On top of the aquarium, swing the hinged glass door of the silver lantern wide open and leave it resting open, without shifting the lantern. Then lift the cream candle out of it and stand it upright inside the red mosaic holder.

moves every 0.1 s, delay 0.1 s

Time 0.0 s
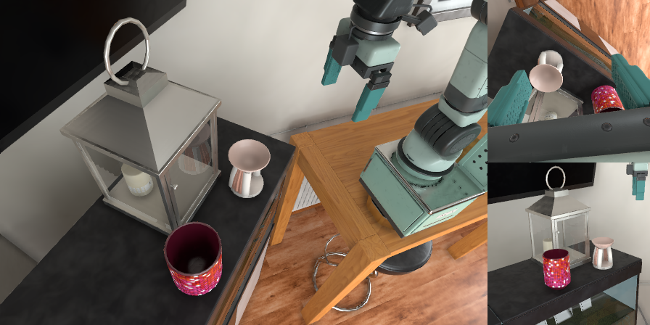C553 R555593355500600500535500406094e627558384

hold
R499502499500501501500
R497506498500502504500
R493512497500504508500
R489519496500506512500
R484526494500509517500
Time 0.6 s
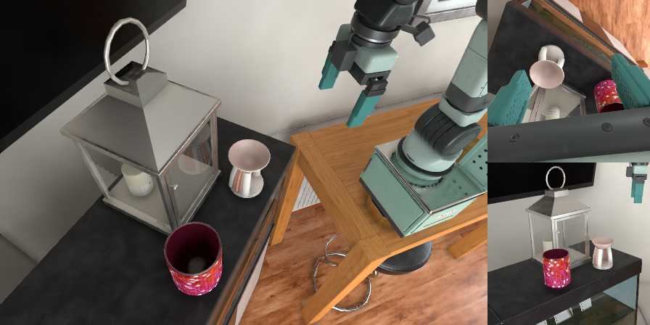C553 R553596354493600500532503405094e629558385

R481531492500511520500
R480532492500512522500
R480533493500512523500
R481533495500512523500
R482535498500512523500
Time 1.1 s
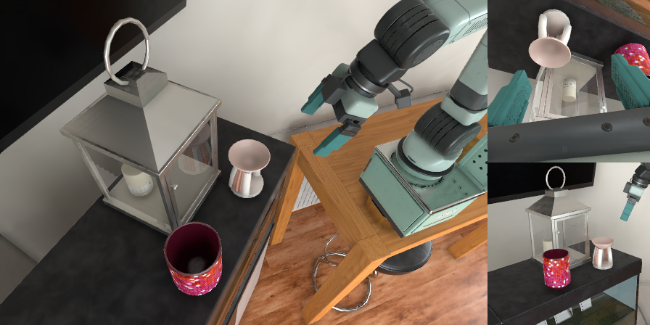C553 R543612351459591506510511401094e638556387

R484536502500512523500
R487537505500511523500
R489537507500511522500
R490538508500511521500
R490538509500512521500
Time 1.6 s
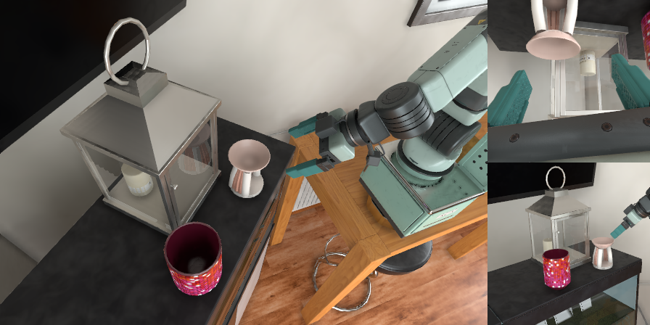C553 R536631353430569519485511402094e639556386

R490538510500512522500
R491534509500511522500
R492531508500509520500
R494524506499507516500
R496517505499505511500
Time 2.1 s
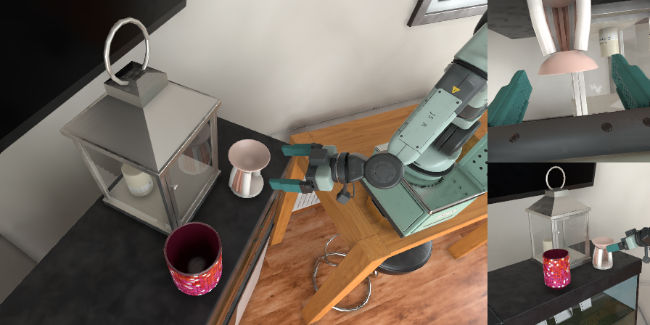C553 R532649358415541534464504407094e624561372

R498509502499503506500
R499504501500502503500
hold
hold
R497501502
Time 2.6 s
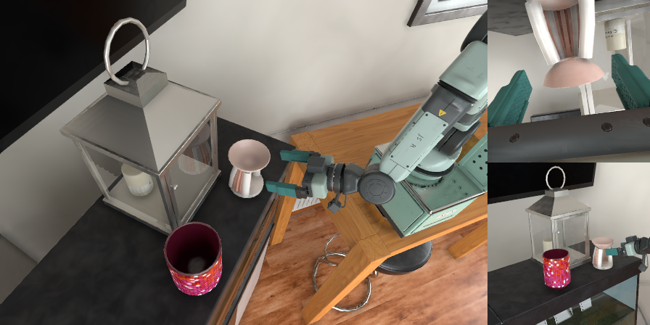C553 R531652359414534537460500408094e618565366

R492503503
R485505506
R480507508
R476509510
R475510510
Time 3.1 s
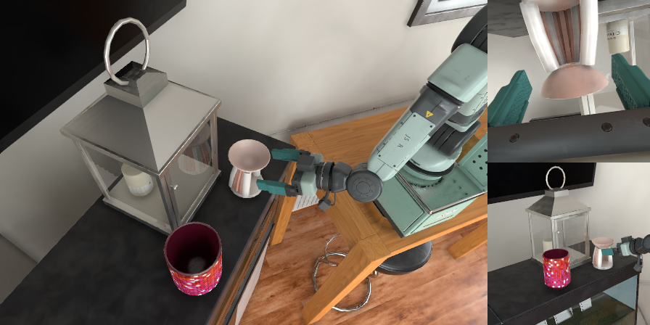C553 R525654362414534537460500408094e615567366

R475510510
R478509510
R481507508
R485505505
R491504504
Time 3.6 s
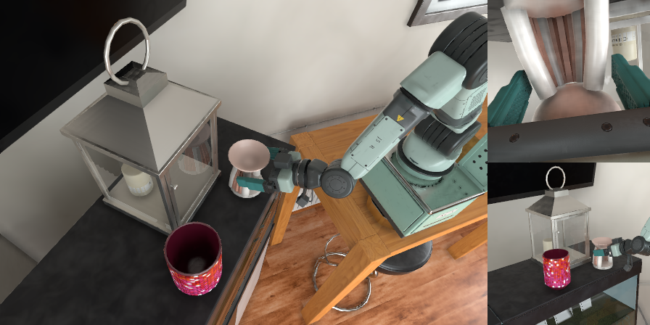C553 R513659367414534537460500408094e606572365

R495502502
hold
R499500500
R500500500500500500460
R500500500500500500460
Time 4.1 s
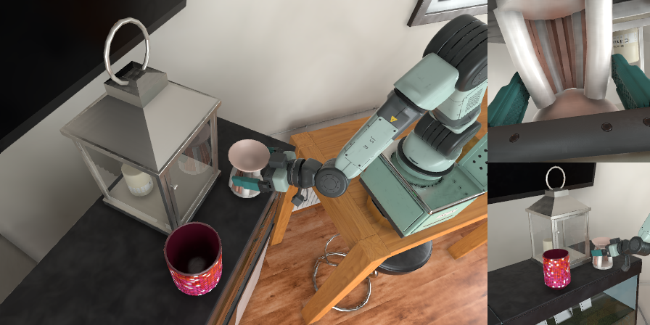C553 R511660367414534537460500408094e604573365

R500500500500500500460
R500500500500500500490
R500500500500500500490
R500500500500500500490
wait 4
R501498501
R501496504
R504495512
R506496520
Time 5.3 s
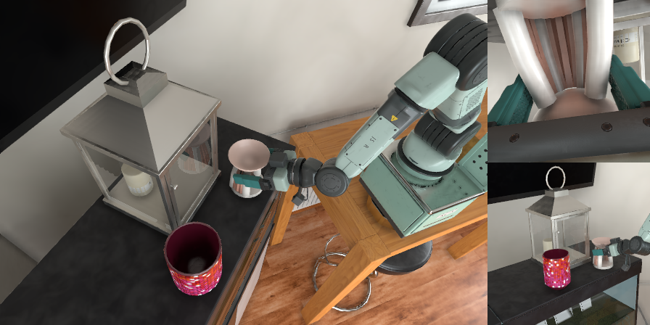C553 R512659368414534537460500408084e605572365

R507499523
R506501521
R504503513
R502505506500500499510
R500504501
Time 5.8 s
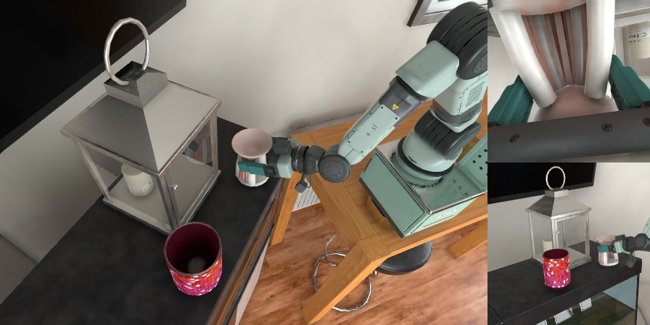C553 R515659377413534537460500408084e606570370

hold
hold
hold
hold
R506498497
R513495495
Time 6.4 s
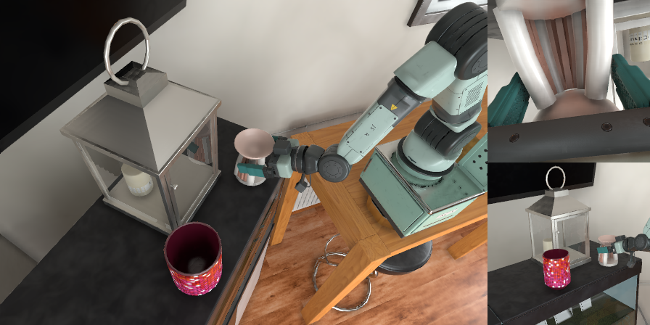C553 R515660378414534537460500408094e606570370

R523491490
R530487487
R530482481500501498500
R524477477498502496500
R513471471497503492500
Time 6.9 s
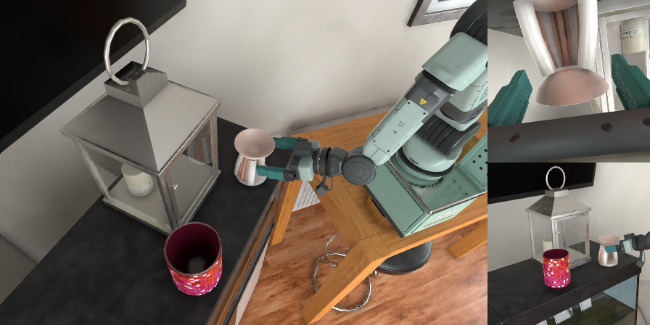C553 R527653370414536537460500408094e615565371

R502468467496503490500
R490470464495503490500
R480475463495502491460
R470483465497501492460
R462487467497500493460
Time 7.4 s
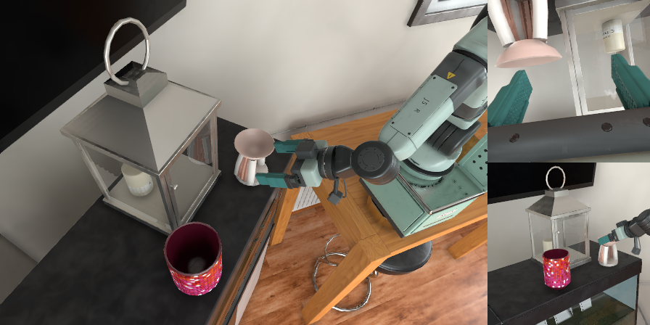C553 R523639353423551538456499410094e623562372

R459490467497500494500
R457490466497500495500
R457491467498499495500
R457490466498499495460
R459490468498500495467
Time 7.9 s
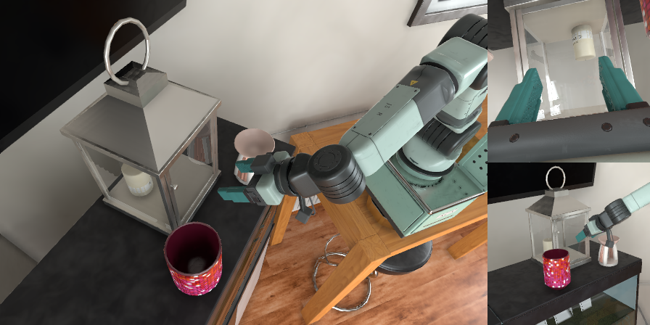C553 R502634337429561535456500410060e607571364

R461491469497500496500
R470493477498499497500
R480494485499499498500
R490497493
hold
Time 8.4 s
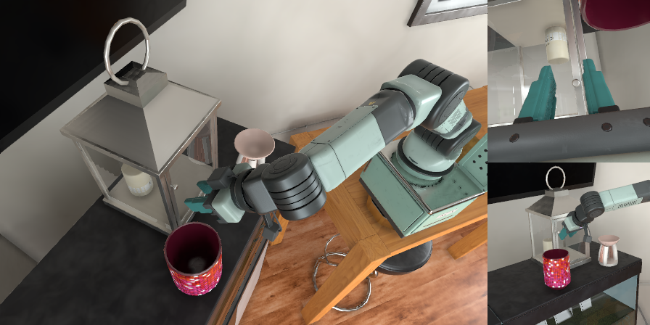C553 R487631325434567533456501410034e591588355

hold
hold
R497499501
R492500502
R486502505
R483502507
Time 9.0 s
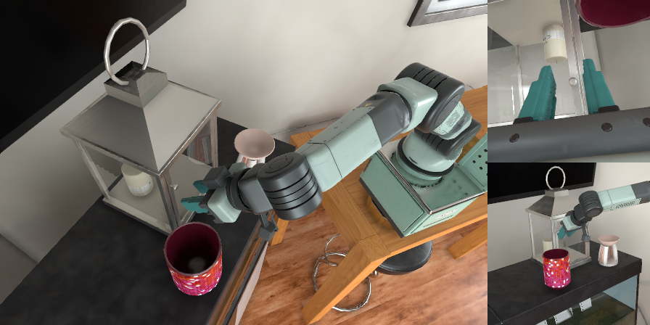C553 R485630326433567533456501410034e590590355

R482501507
R485501506
R489501505
R494499503
hold
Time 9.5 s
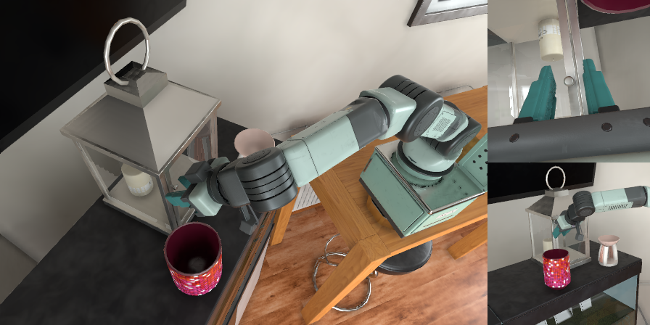C553 R478631329434567533456500410034e584597355

R499500500
R500500500500499501466
hold
R500500500500500500500
hold
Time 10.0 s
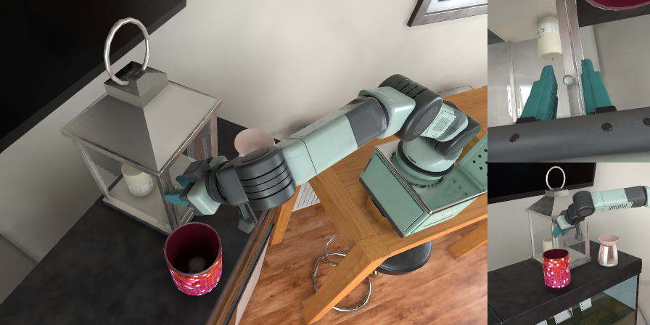C553 R477631329433566532457500410023e584596355

hold
hold
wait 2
R503500498499497499500
R508500496499494499500
R514500495499490498500
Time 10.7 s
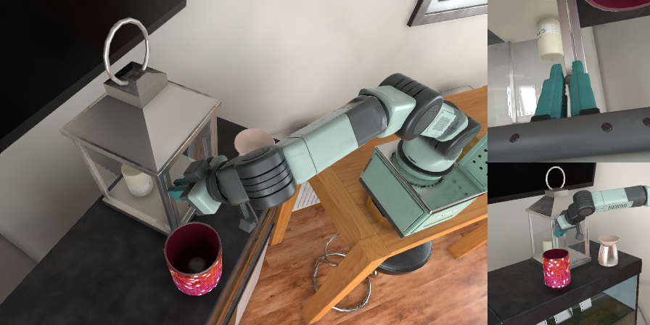C553 R478631329433567531458500409011e585596356

R518500495499488498500
R522500496499486497500
R525500496500484497500
R527500498500483496500
R528500499500483496500
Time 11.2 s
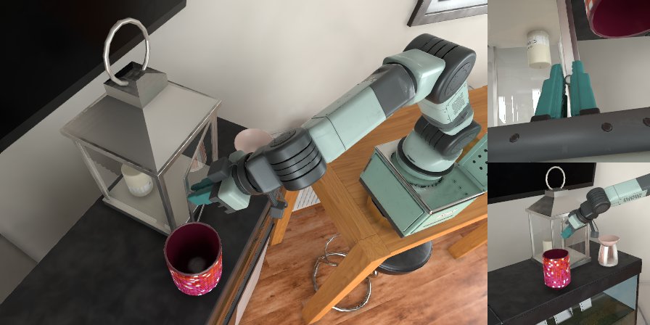C553 R488631326430570513482500402011e594581364

R527500501500483496500
R527500503500483497500
R526500505500483497500e516483528
R526500506501483496500
R526500508501483496500
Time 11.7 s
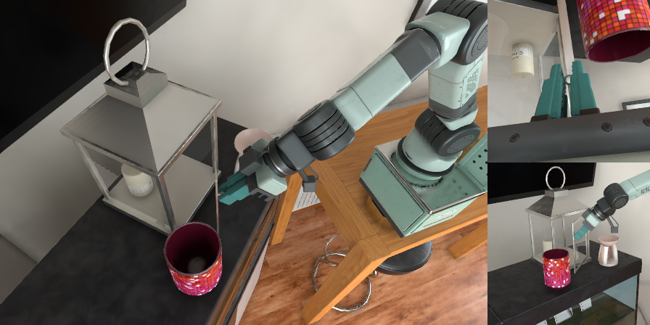C553 R502631326434574491514500401011e604569378

R525500509501483497500
R524501512501483497500
R523501513502483496500
R523501515502484496500
R522501516502483496500
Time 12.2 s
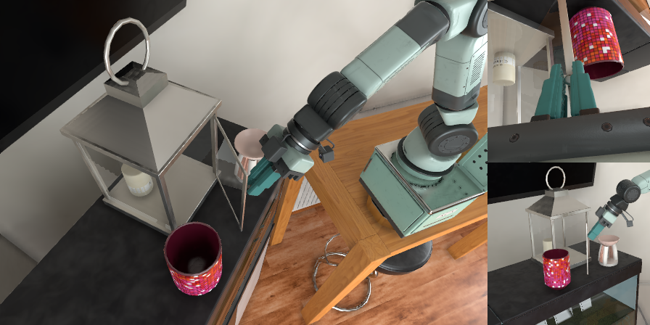C553 R515631331444578473544500410011e612563391

R521501517503483497500
R519501519503483497500
R519501520503483497500
R517501521503483497500e502502528
R516501522503483497500
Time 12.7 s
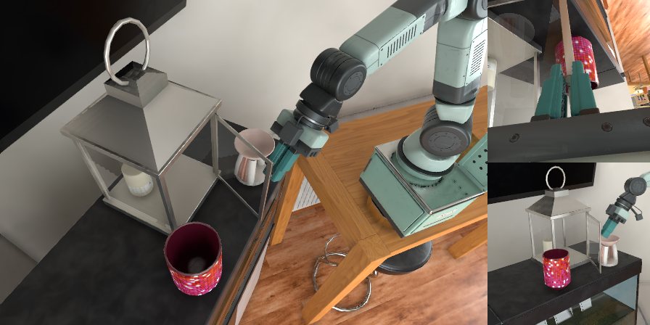C553 R526631340458582461569500428011e617562403

R515501524503483497500
R513501525503483498500
R511501525502483498500
R509501524501484499500
R507501522501486500500
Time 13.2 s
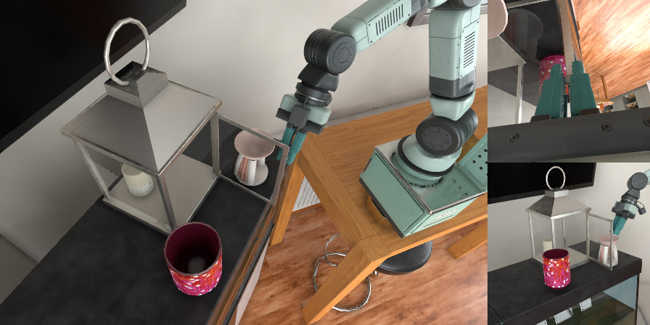C553 R534631351474585453588500452011e618564417

R504501518501489500500
R502501513500492500522
R500501508
hold
hold
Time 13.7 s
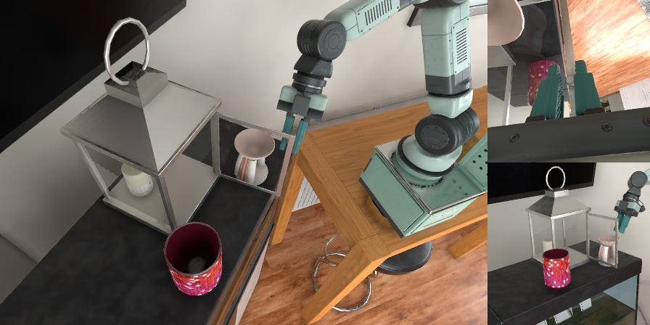C553 R536631357481584450594500466025e617568426

hold
hold
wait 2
R502498503
R504498506
R508500507500501499500
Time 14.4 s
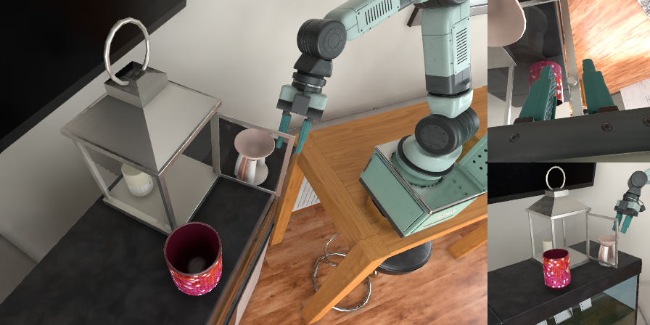C553 R536631358481585450594500465033e617568426

R512504505500502497500
R516513497499504496500
R519524488499505494500
R521534477498507492500
R521540470498508491500
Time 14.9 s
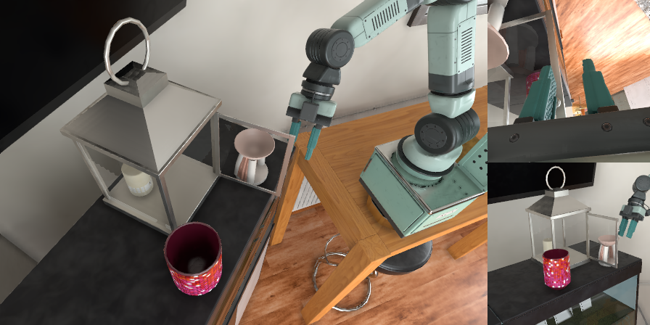C553 R543638356484585450591493460033e621566426

R520541467498509491500
R519541466498509491500
R513536469498511491500
R507530470497513492500
R496520473498517495500
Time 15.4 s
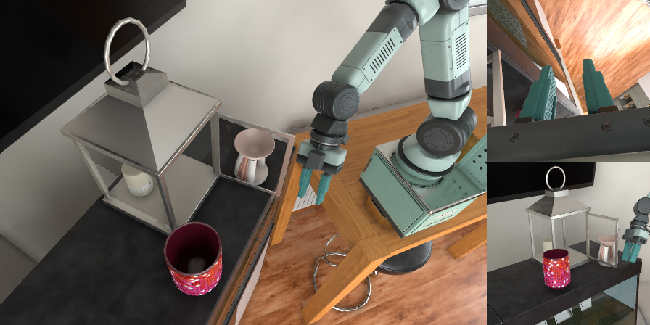C553 R552657340489585449581478445033e612567418

R488512475498520496540
R480505477499523497500
R477503478499524498500
R476501479499524498500
R475501479499524498500
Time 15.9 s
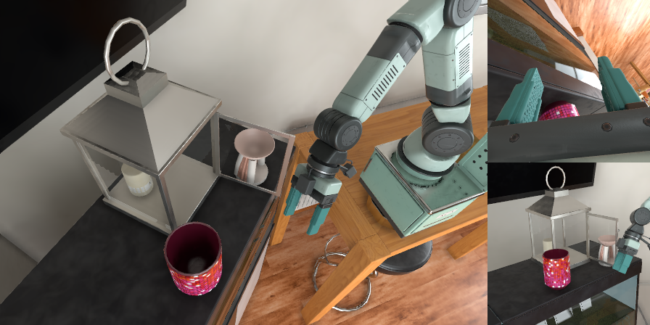C553 R543663327475585453553471420072e607566402

R476501480499524498500
R476501479499524498500
R476501480500524498500
R476501482500524499500
R477500488501523502500
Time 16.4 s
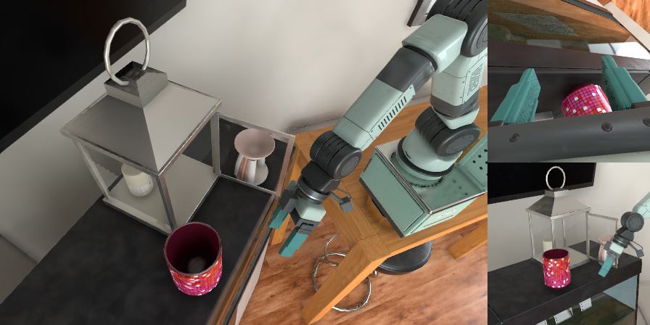C553 R531663317461585465515468406073e607567381

R476498496503521505500
R475496507507519509500
R474494516510517512500
R474492521511515515500
R474491525512515516500
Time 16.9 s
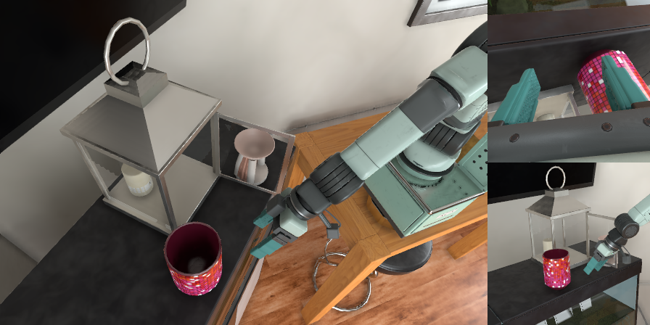C553 R518661319442581490486478404073e613570359

R474490526513515516500
R474489526513515516500
R474490526513515516500e511533454
R475490527513515516500
R476490527513515516500
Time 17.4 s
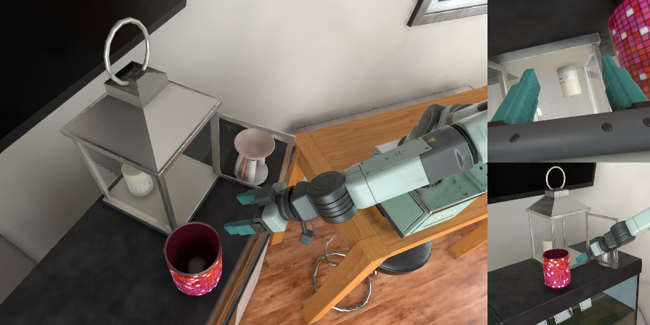C553 R505656332424561523465492407073e621582336

R478489525513514516500
R480490522512513514500
R483491519510511512500
R487494515507508509500
R492496509505505506500
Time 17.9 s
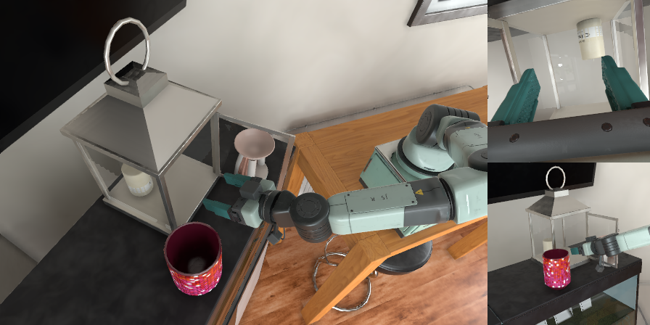C553 R495651343421535550447500415073e620602320

R496498504502503503500
hold
hold
hold
R494501501500499500500
R487502503501497500500
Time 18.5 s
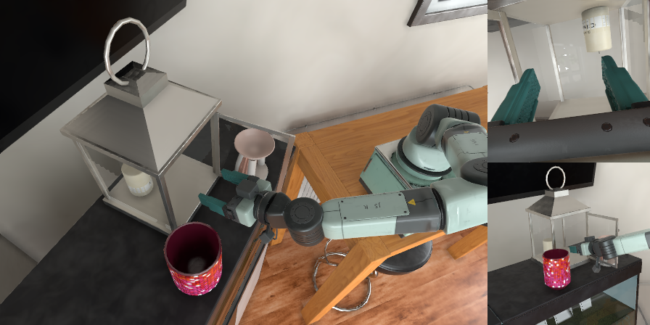C553 R494650345421531554444500417073e618608317

R475503505501495501500
R466504507501493502500
R458505508501492502500
R457505508501492502500
R457505508501491502500
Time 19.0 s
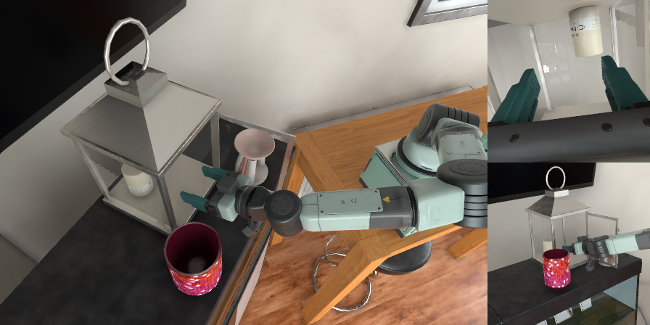C553 R481652348416529547451500413073e608613320

R461504506501492502500
R470503505501493501500
R480502503500495501500
R490501502
hold
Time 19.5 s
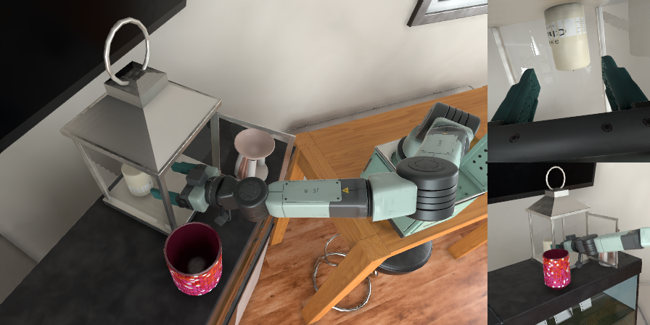C553 R463654351411526537462500408073e595619326

hold
hold
R495500502
R488500504
R478501509
R471502510501499501500
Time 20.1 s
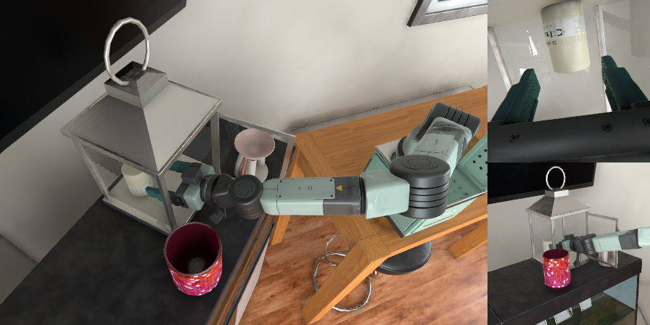C553 R460654352410526536462500407073e592620328

R470502512
R473502509
R480500507
R484501506
R490501504
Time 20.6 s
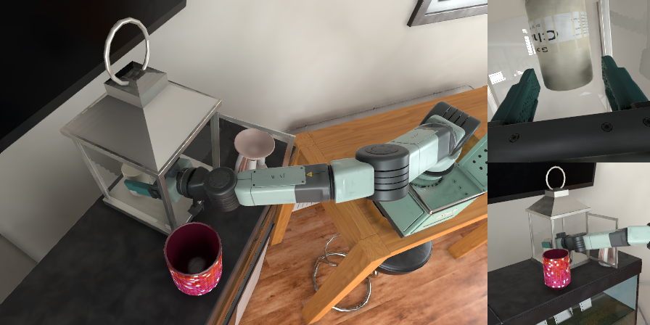C553 R447654357410525536463500407073e580625340

R493500503
hold
R499500500
hold
R500500500500500500460
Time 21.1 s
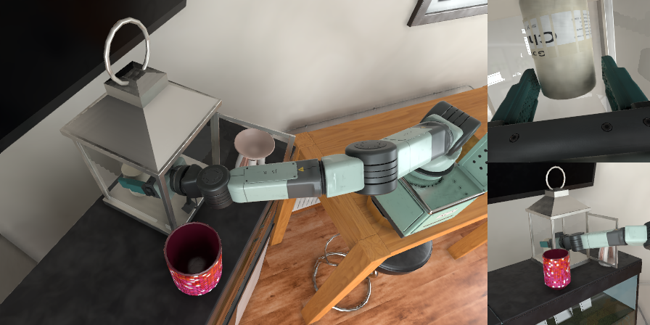C553 R444655359410525536463500407073e577626343

R500500500500500500460
R500500500500500500460
R500500500500500500460
R500500500499500500460
R500500500500500500490
R500500500500500500490
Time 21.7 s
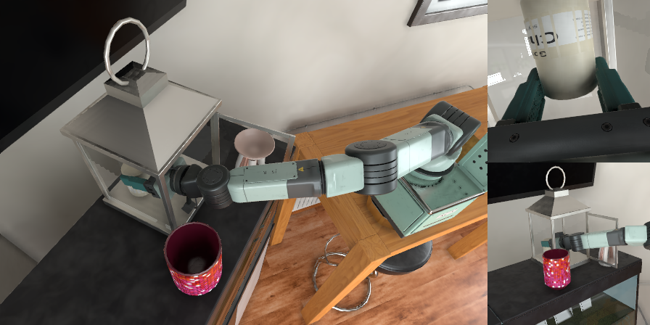C553 R444655359410525536463500407058e577626343

R500500500500500500490
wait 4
R502497499
R505495498
R513492495500501500500
R523492491500502500500
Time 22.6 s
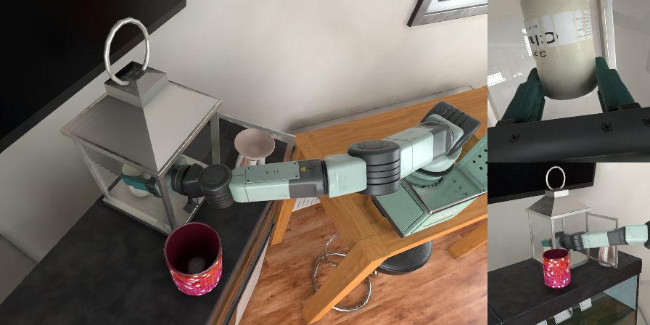C553 R445654358410525536463500407058e578625342

R536493487500503500500
R546495485500504500500
R552498485500505500500e546486465
R556499485500506500500
R557500486500506500500
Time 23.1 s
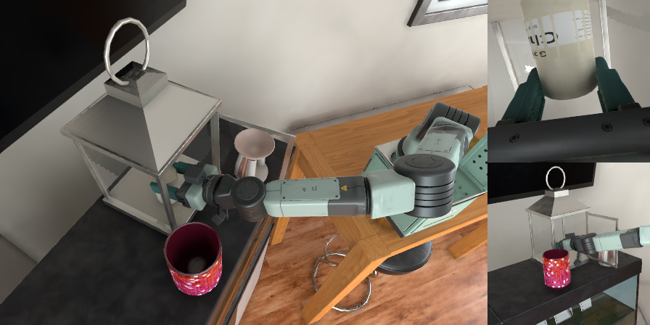C553 R466651351412525541458500409058e595618327

R557501485500505500500
R556502487500504500500
R552505490501504500500
R543510494
R533515496
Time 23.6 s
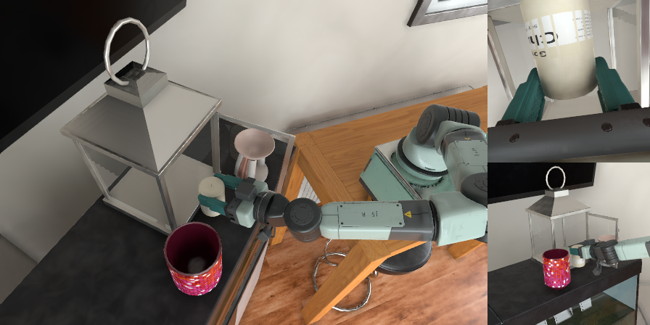C553 R494653344415525547451500413058e620615313

R520516498
R509515500
R502510500
R500506500500500500522
hold
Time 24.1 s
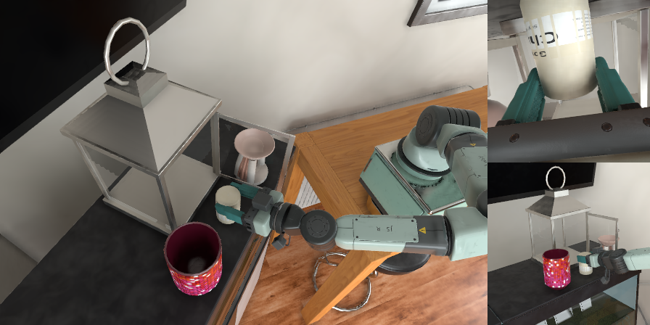C553 R501660343416525548451500413058e628620309

hold
hold
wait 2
R500499500499499498500
R500497500498497496500
R500494500497495492500
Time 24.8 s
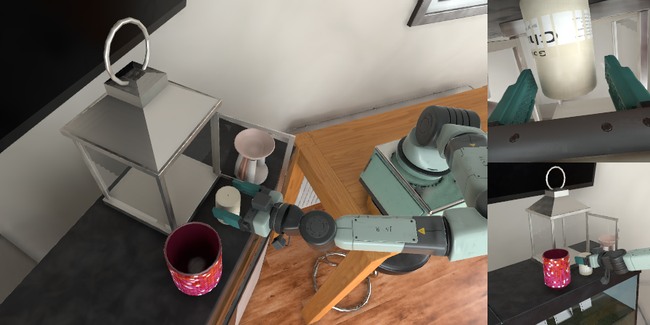C553 R501660343416526547451500413080e628620309

R500492499496492488500
R500489500494490484500
R500488499493488482500
R500485498493487481500
R499483495494486481500
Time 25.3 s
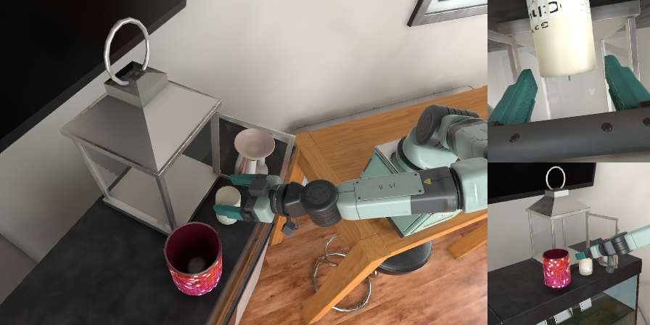C553 R501656343418547532464502407080e623594324

R495478489495486483500
R491473483497484484460
R486469476498482486460
R482467471499480487460
R479473466499481487465
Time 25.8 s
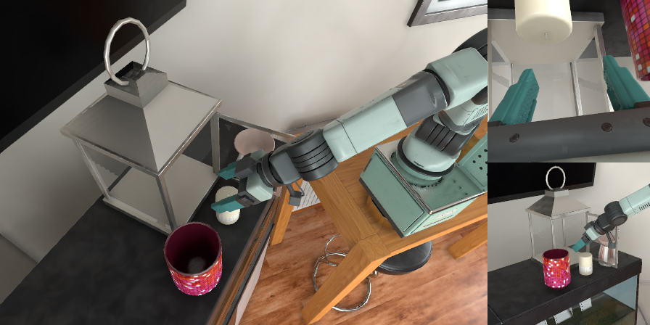C553 R497644337430571508490501400069e610572359

R476480463500482487500
R477492464501485488500
R478498467501487490500
R483501476501491493500
R488502484501495496500
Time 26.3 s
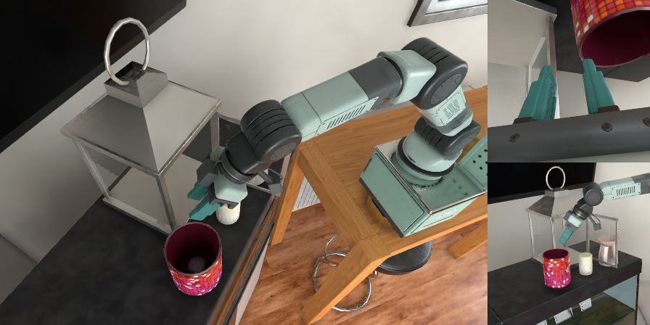C553 R486635320447584490519501402034e589585363

R495501492500498498500
hold
hold
hold
R499504499
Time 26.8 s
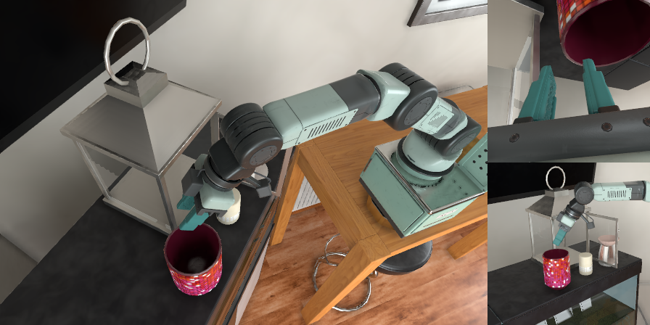C553 R483635316452587488523500403034e583594361

R499509499
R499518499
R499522499
R499523500
R499519500
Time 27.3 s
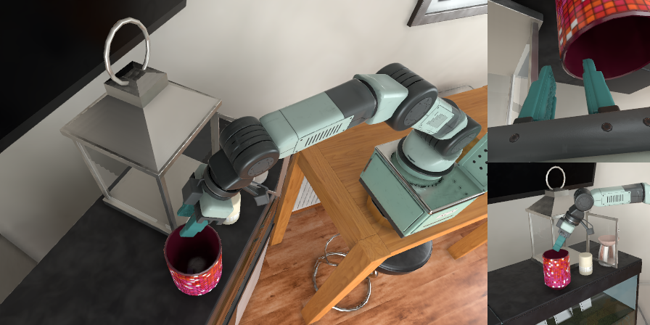C553 R482643316451587488523500403034e583594361

R499513500
R500507500
R500503500
hold
hold
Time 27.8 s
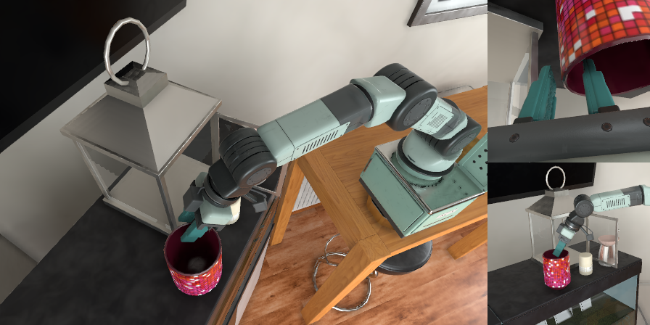C553 R482647316451587488523500403034e583594361

R500500500500500500466
hold
hold
hold
hold
hold
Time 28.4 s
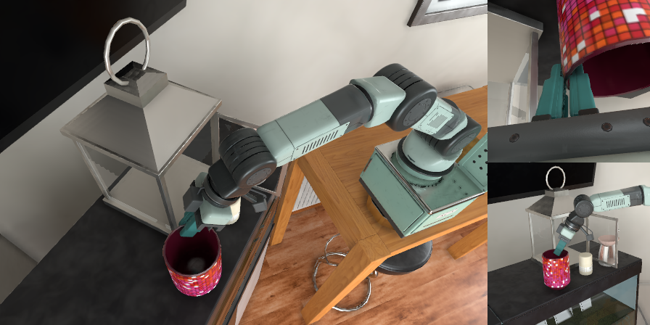C553 R482648316451587488523500403010e583595361

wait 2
R502498501
R504496503
R512495506
R519496510
R522498512
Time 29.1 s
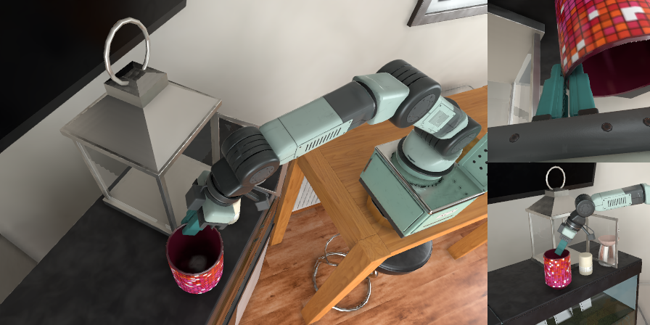C553 R484647317451587488523500403010e585591362

R521500511
R514501507
R507503503500499500519
hold
hold
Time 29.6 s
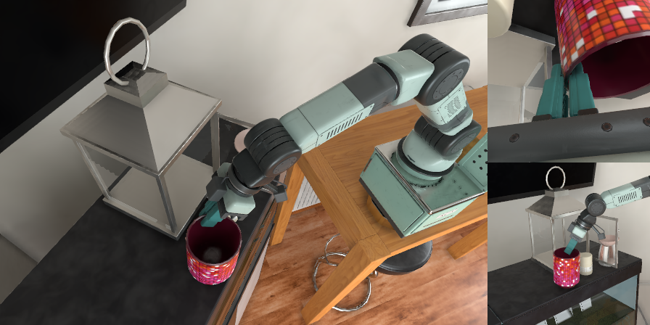C553 R492647321451586488523500403010e592582365

hold
hold
hold
R500495500
R501488501
R502479503500501499500
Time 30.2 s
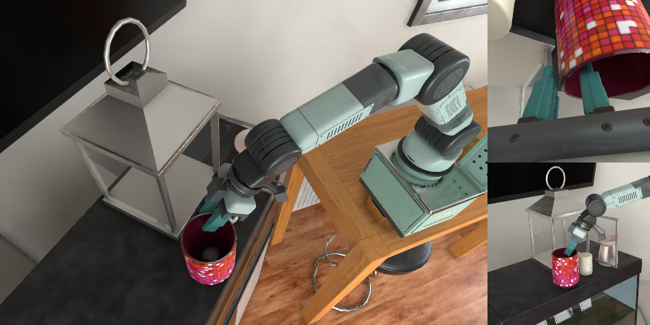C553 R492647321451586488524500403028e592582365

R504475508501502497500
R507478518501505494500
R510487529502507491522
R512501535502508489500
R512513535503507487500
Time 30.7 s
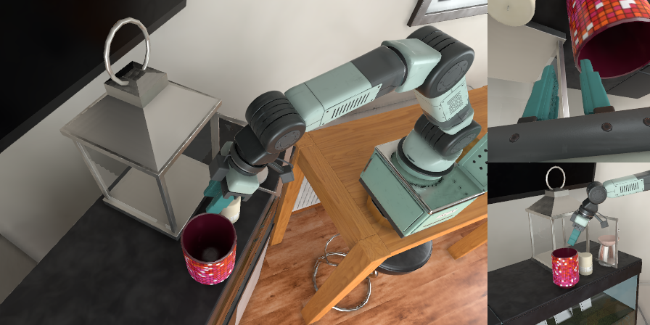C553 R495637328457590492518500402028e594579368

R511526529503505487500
R509533521502503488530
R506529513501501491500
R504520508501500494500
R502510504
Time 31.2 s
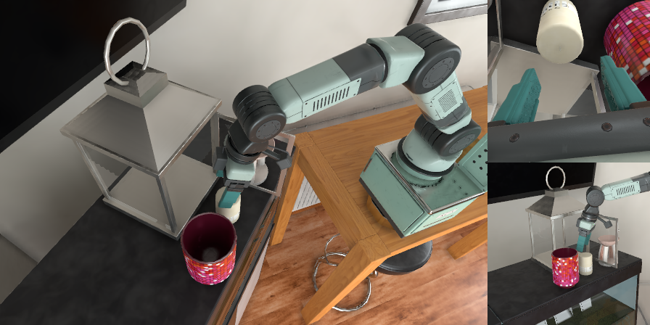C553 R500648341475597497510500401076e590581372

R501503501500500499500
hold
hold
R500503500
R500506500500500501500
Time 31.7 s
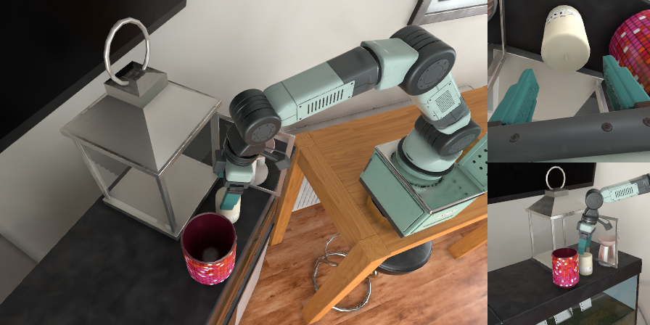C553 R501651342478598498510500401076e589582372

R500511500
R500513500500500502500
R500514500
R500511500
R500508500
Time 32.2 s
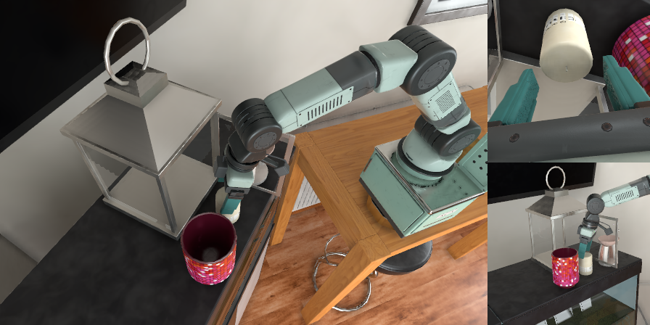C553 R501656342476597498510500401076e589582372

R500505500
hold
hold
R500500500500500500460
R500500500500500500460
R500500500500500500460
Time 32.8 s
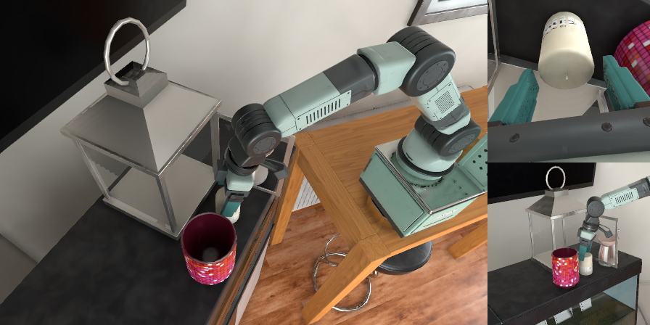C553 R501659342476597498510500401076e589582372

R500500500500500500460
R500500500500500500460
R500500500500500500490
R500500500500500500490
R500500500500500500490
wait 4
R500496500
R500490500500500501500
R500478499499498502500
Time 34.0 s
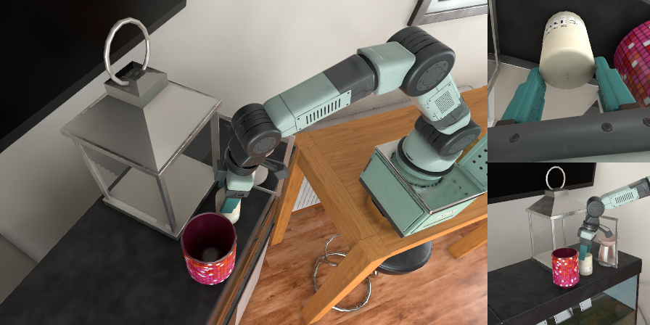C553 R501659342476597498510500401059e589582372

R499466498499497504500
R498453496499495506500
R498447495498493508500
R498442494498492509500
R497443493498492509500
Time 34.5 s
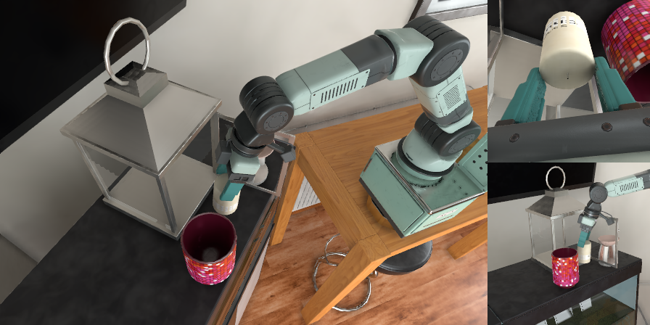C553 R501640340469595494517500401059e594577374

R497450485498491507500
R497458477498490506500
R496473465499489504500
R496486456500488502500
R495496452501489499500
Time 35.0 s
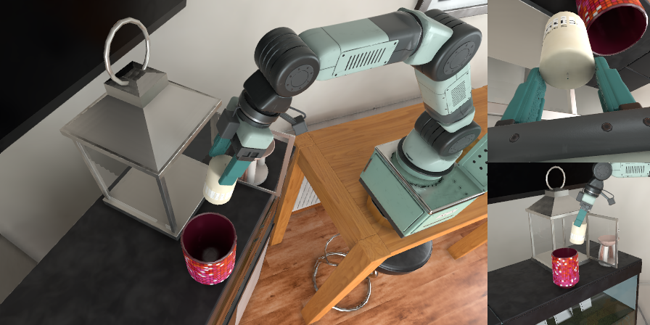C553 R499617331459590486533500406059e596576373

R496499455501491499500
R497502467500493499500
R498500479
R499500491500498500500
hold
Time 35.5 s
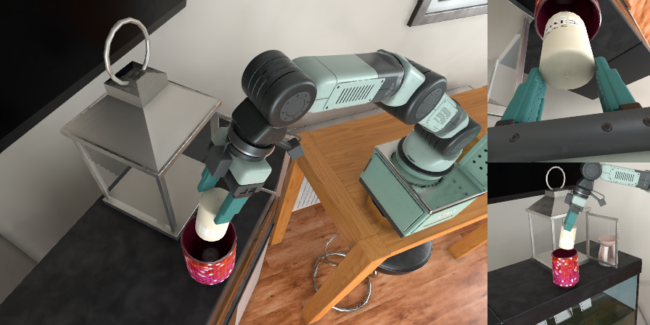C553 R497617312464591481546500411059e585592360

R500499500
hold
hold
R499504500500500499500
R499511499501500498500
R498523499502500496500
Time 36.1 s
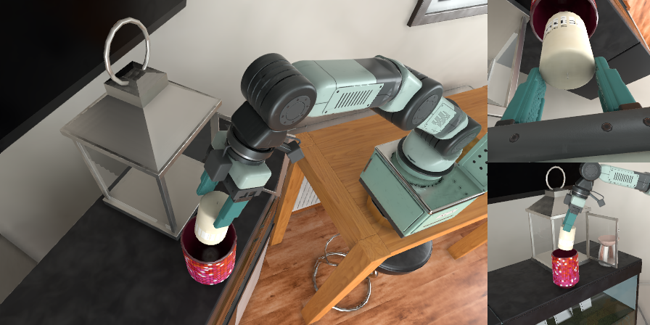C553 R497617311464591481547500412059e584593359

R498531498502500496500
R496535498502500495500
R496534498502500496500
R495532497502500497500
R495530497502500498500
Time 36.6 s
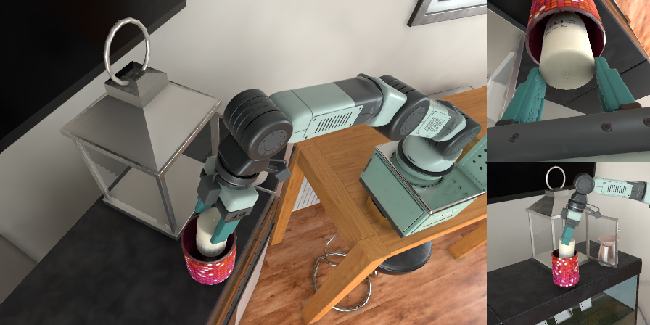C553 R495632310471594484547500412059e581599358

R495526497501500498500
R496524498501500498500
R497520498501500498500
R498518498
R498515499501500499500
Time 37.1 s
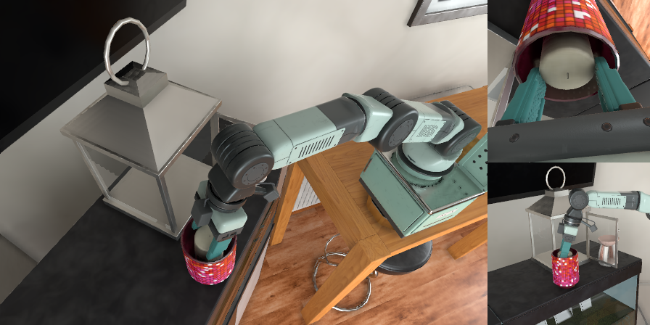C553 R493646309474596486547500412059e578606356

R498515500501500498500
R499513500501500498500
R499511499501500498500
R499510499
R500510499501500499500
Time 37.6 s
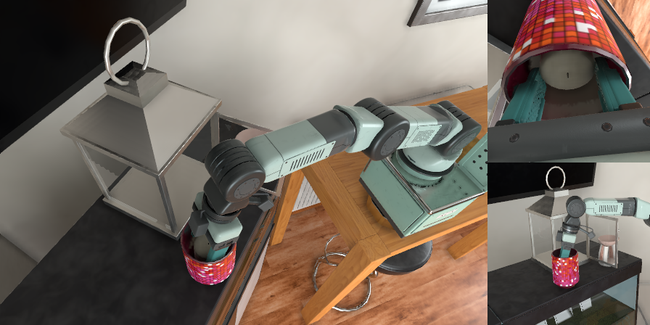C553 R492653309477597488547500412059e576612355

R500506500
R500505500500500499510
R500503500500500499504
hold
hold
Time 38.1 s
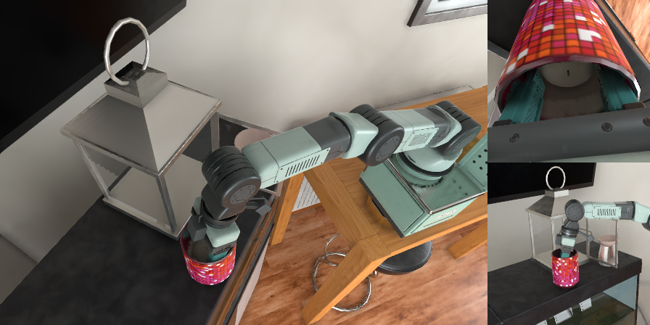C553 R492656308478597488547500412063e575614354

hold
hold
R500499500
R501496500500500501500
R501491500
R501484500499500502500
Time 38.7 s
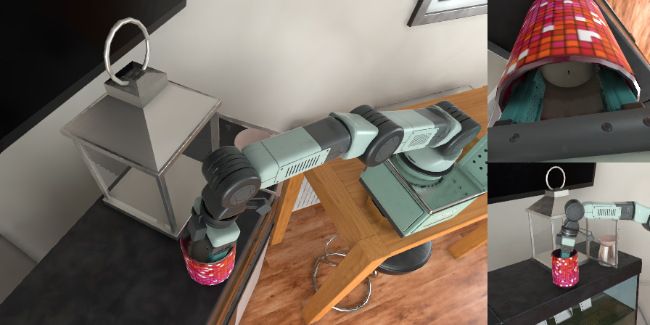C553 R492656308478597488547500412061e575614354

R501479501498500503500
R502474502498500503500
R505470504498500503500
R508467505498500504500
R515464508497502505500
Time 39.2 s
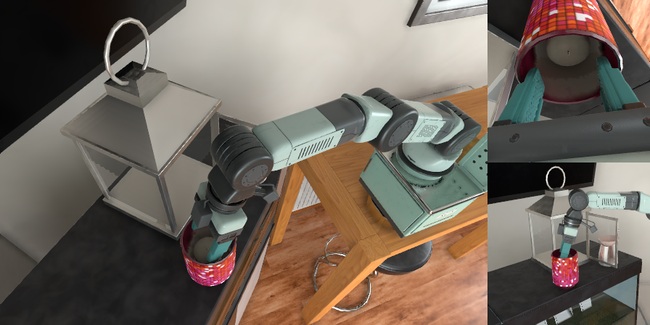C553 R493644309473595486547500412063e578605356

R521468512497504506531
R529471517497506508500
R534475520496507509500e551441530
R536478521496508509500
R535480521496508509500
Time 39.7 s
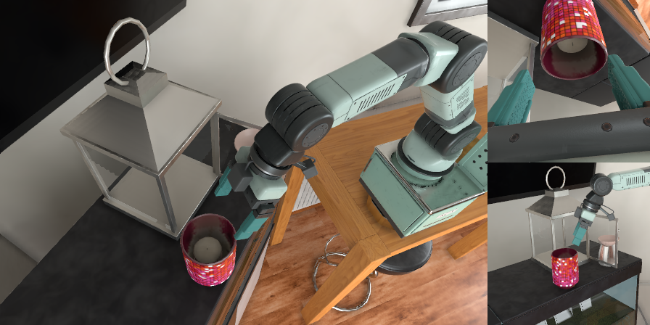C553 R506629317459590483539500408093e597577367

R528485516497506507500
R518490512498504504500
R509496505
R504499502500501500500
hold
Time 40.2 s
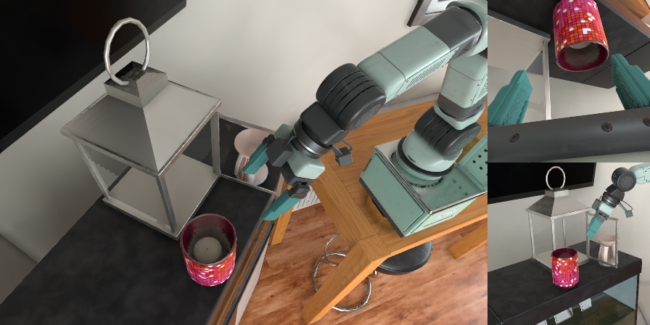C553 R517622322450585483532500405094e615564375

hold
hold
hold
hold
hold
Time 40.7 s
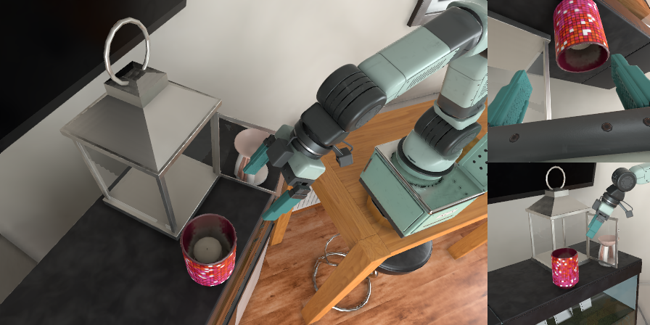C553 R517623322450585483531500405094e615564375

hold
hold
hold
hold
hold
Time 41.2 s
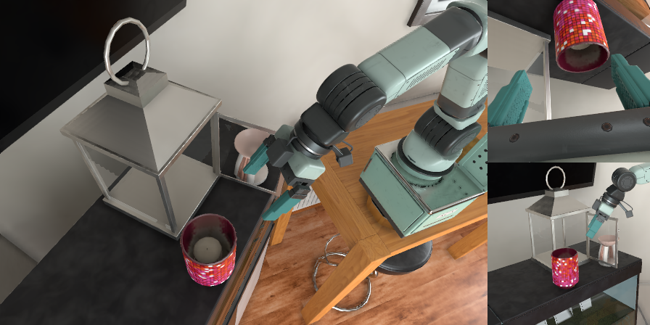C553 R517623322450585483531500405094e615564375

done
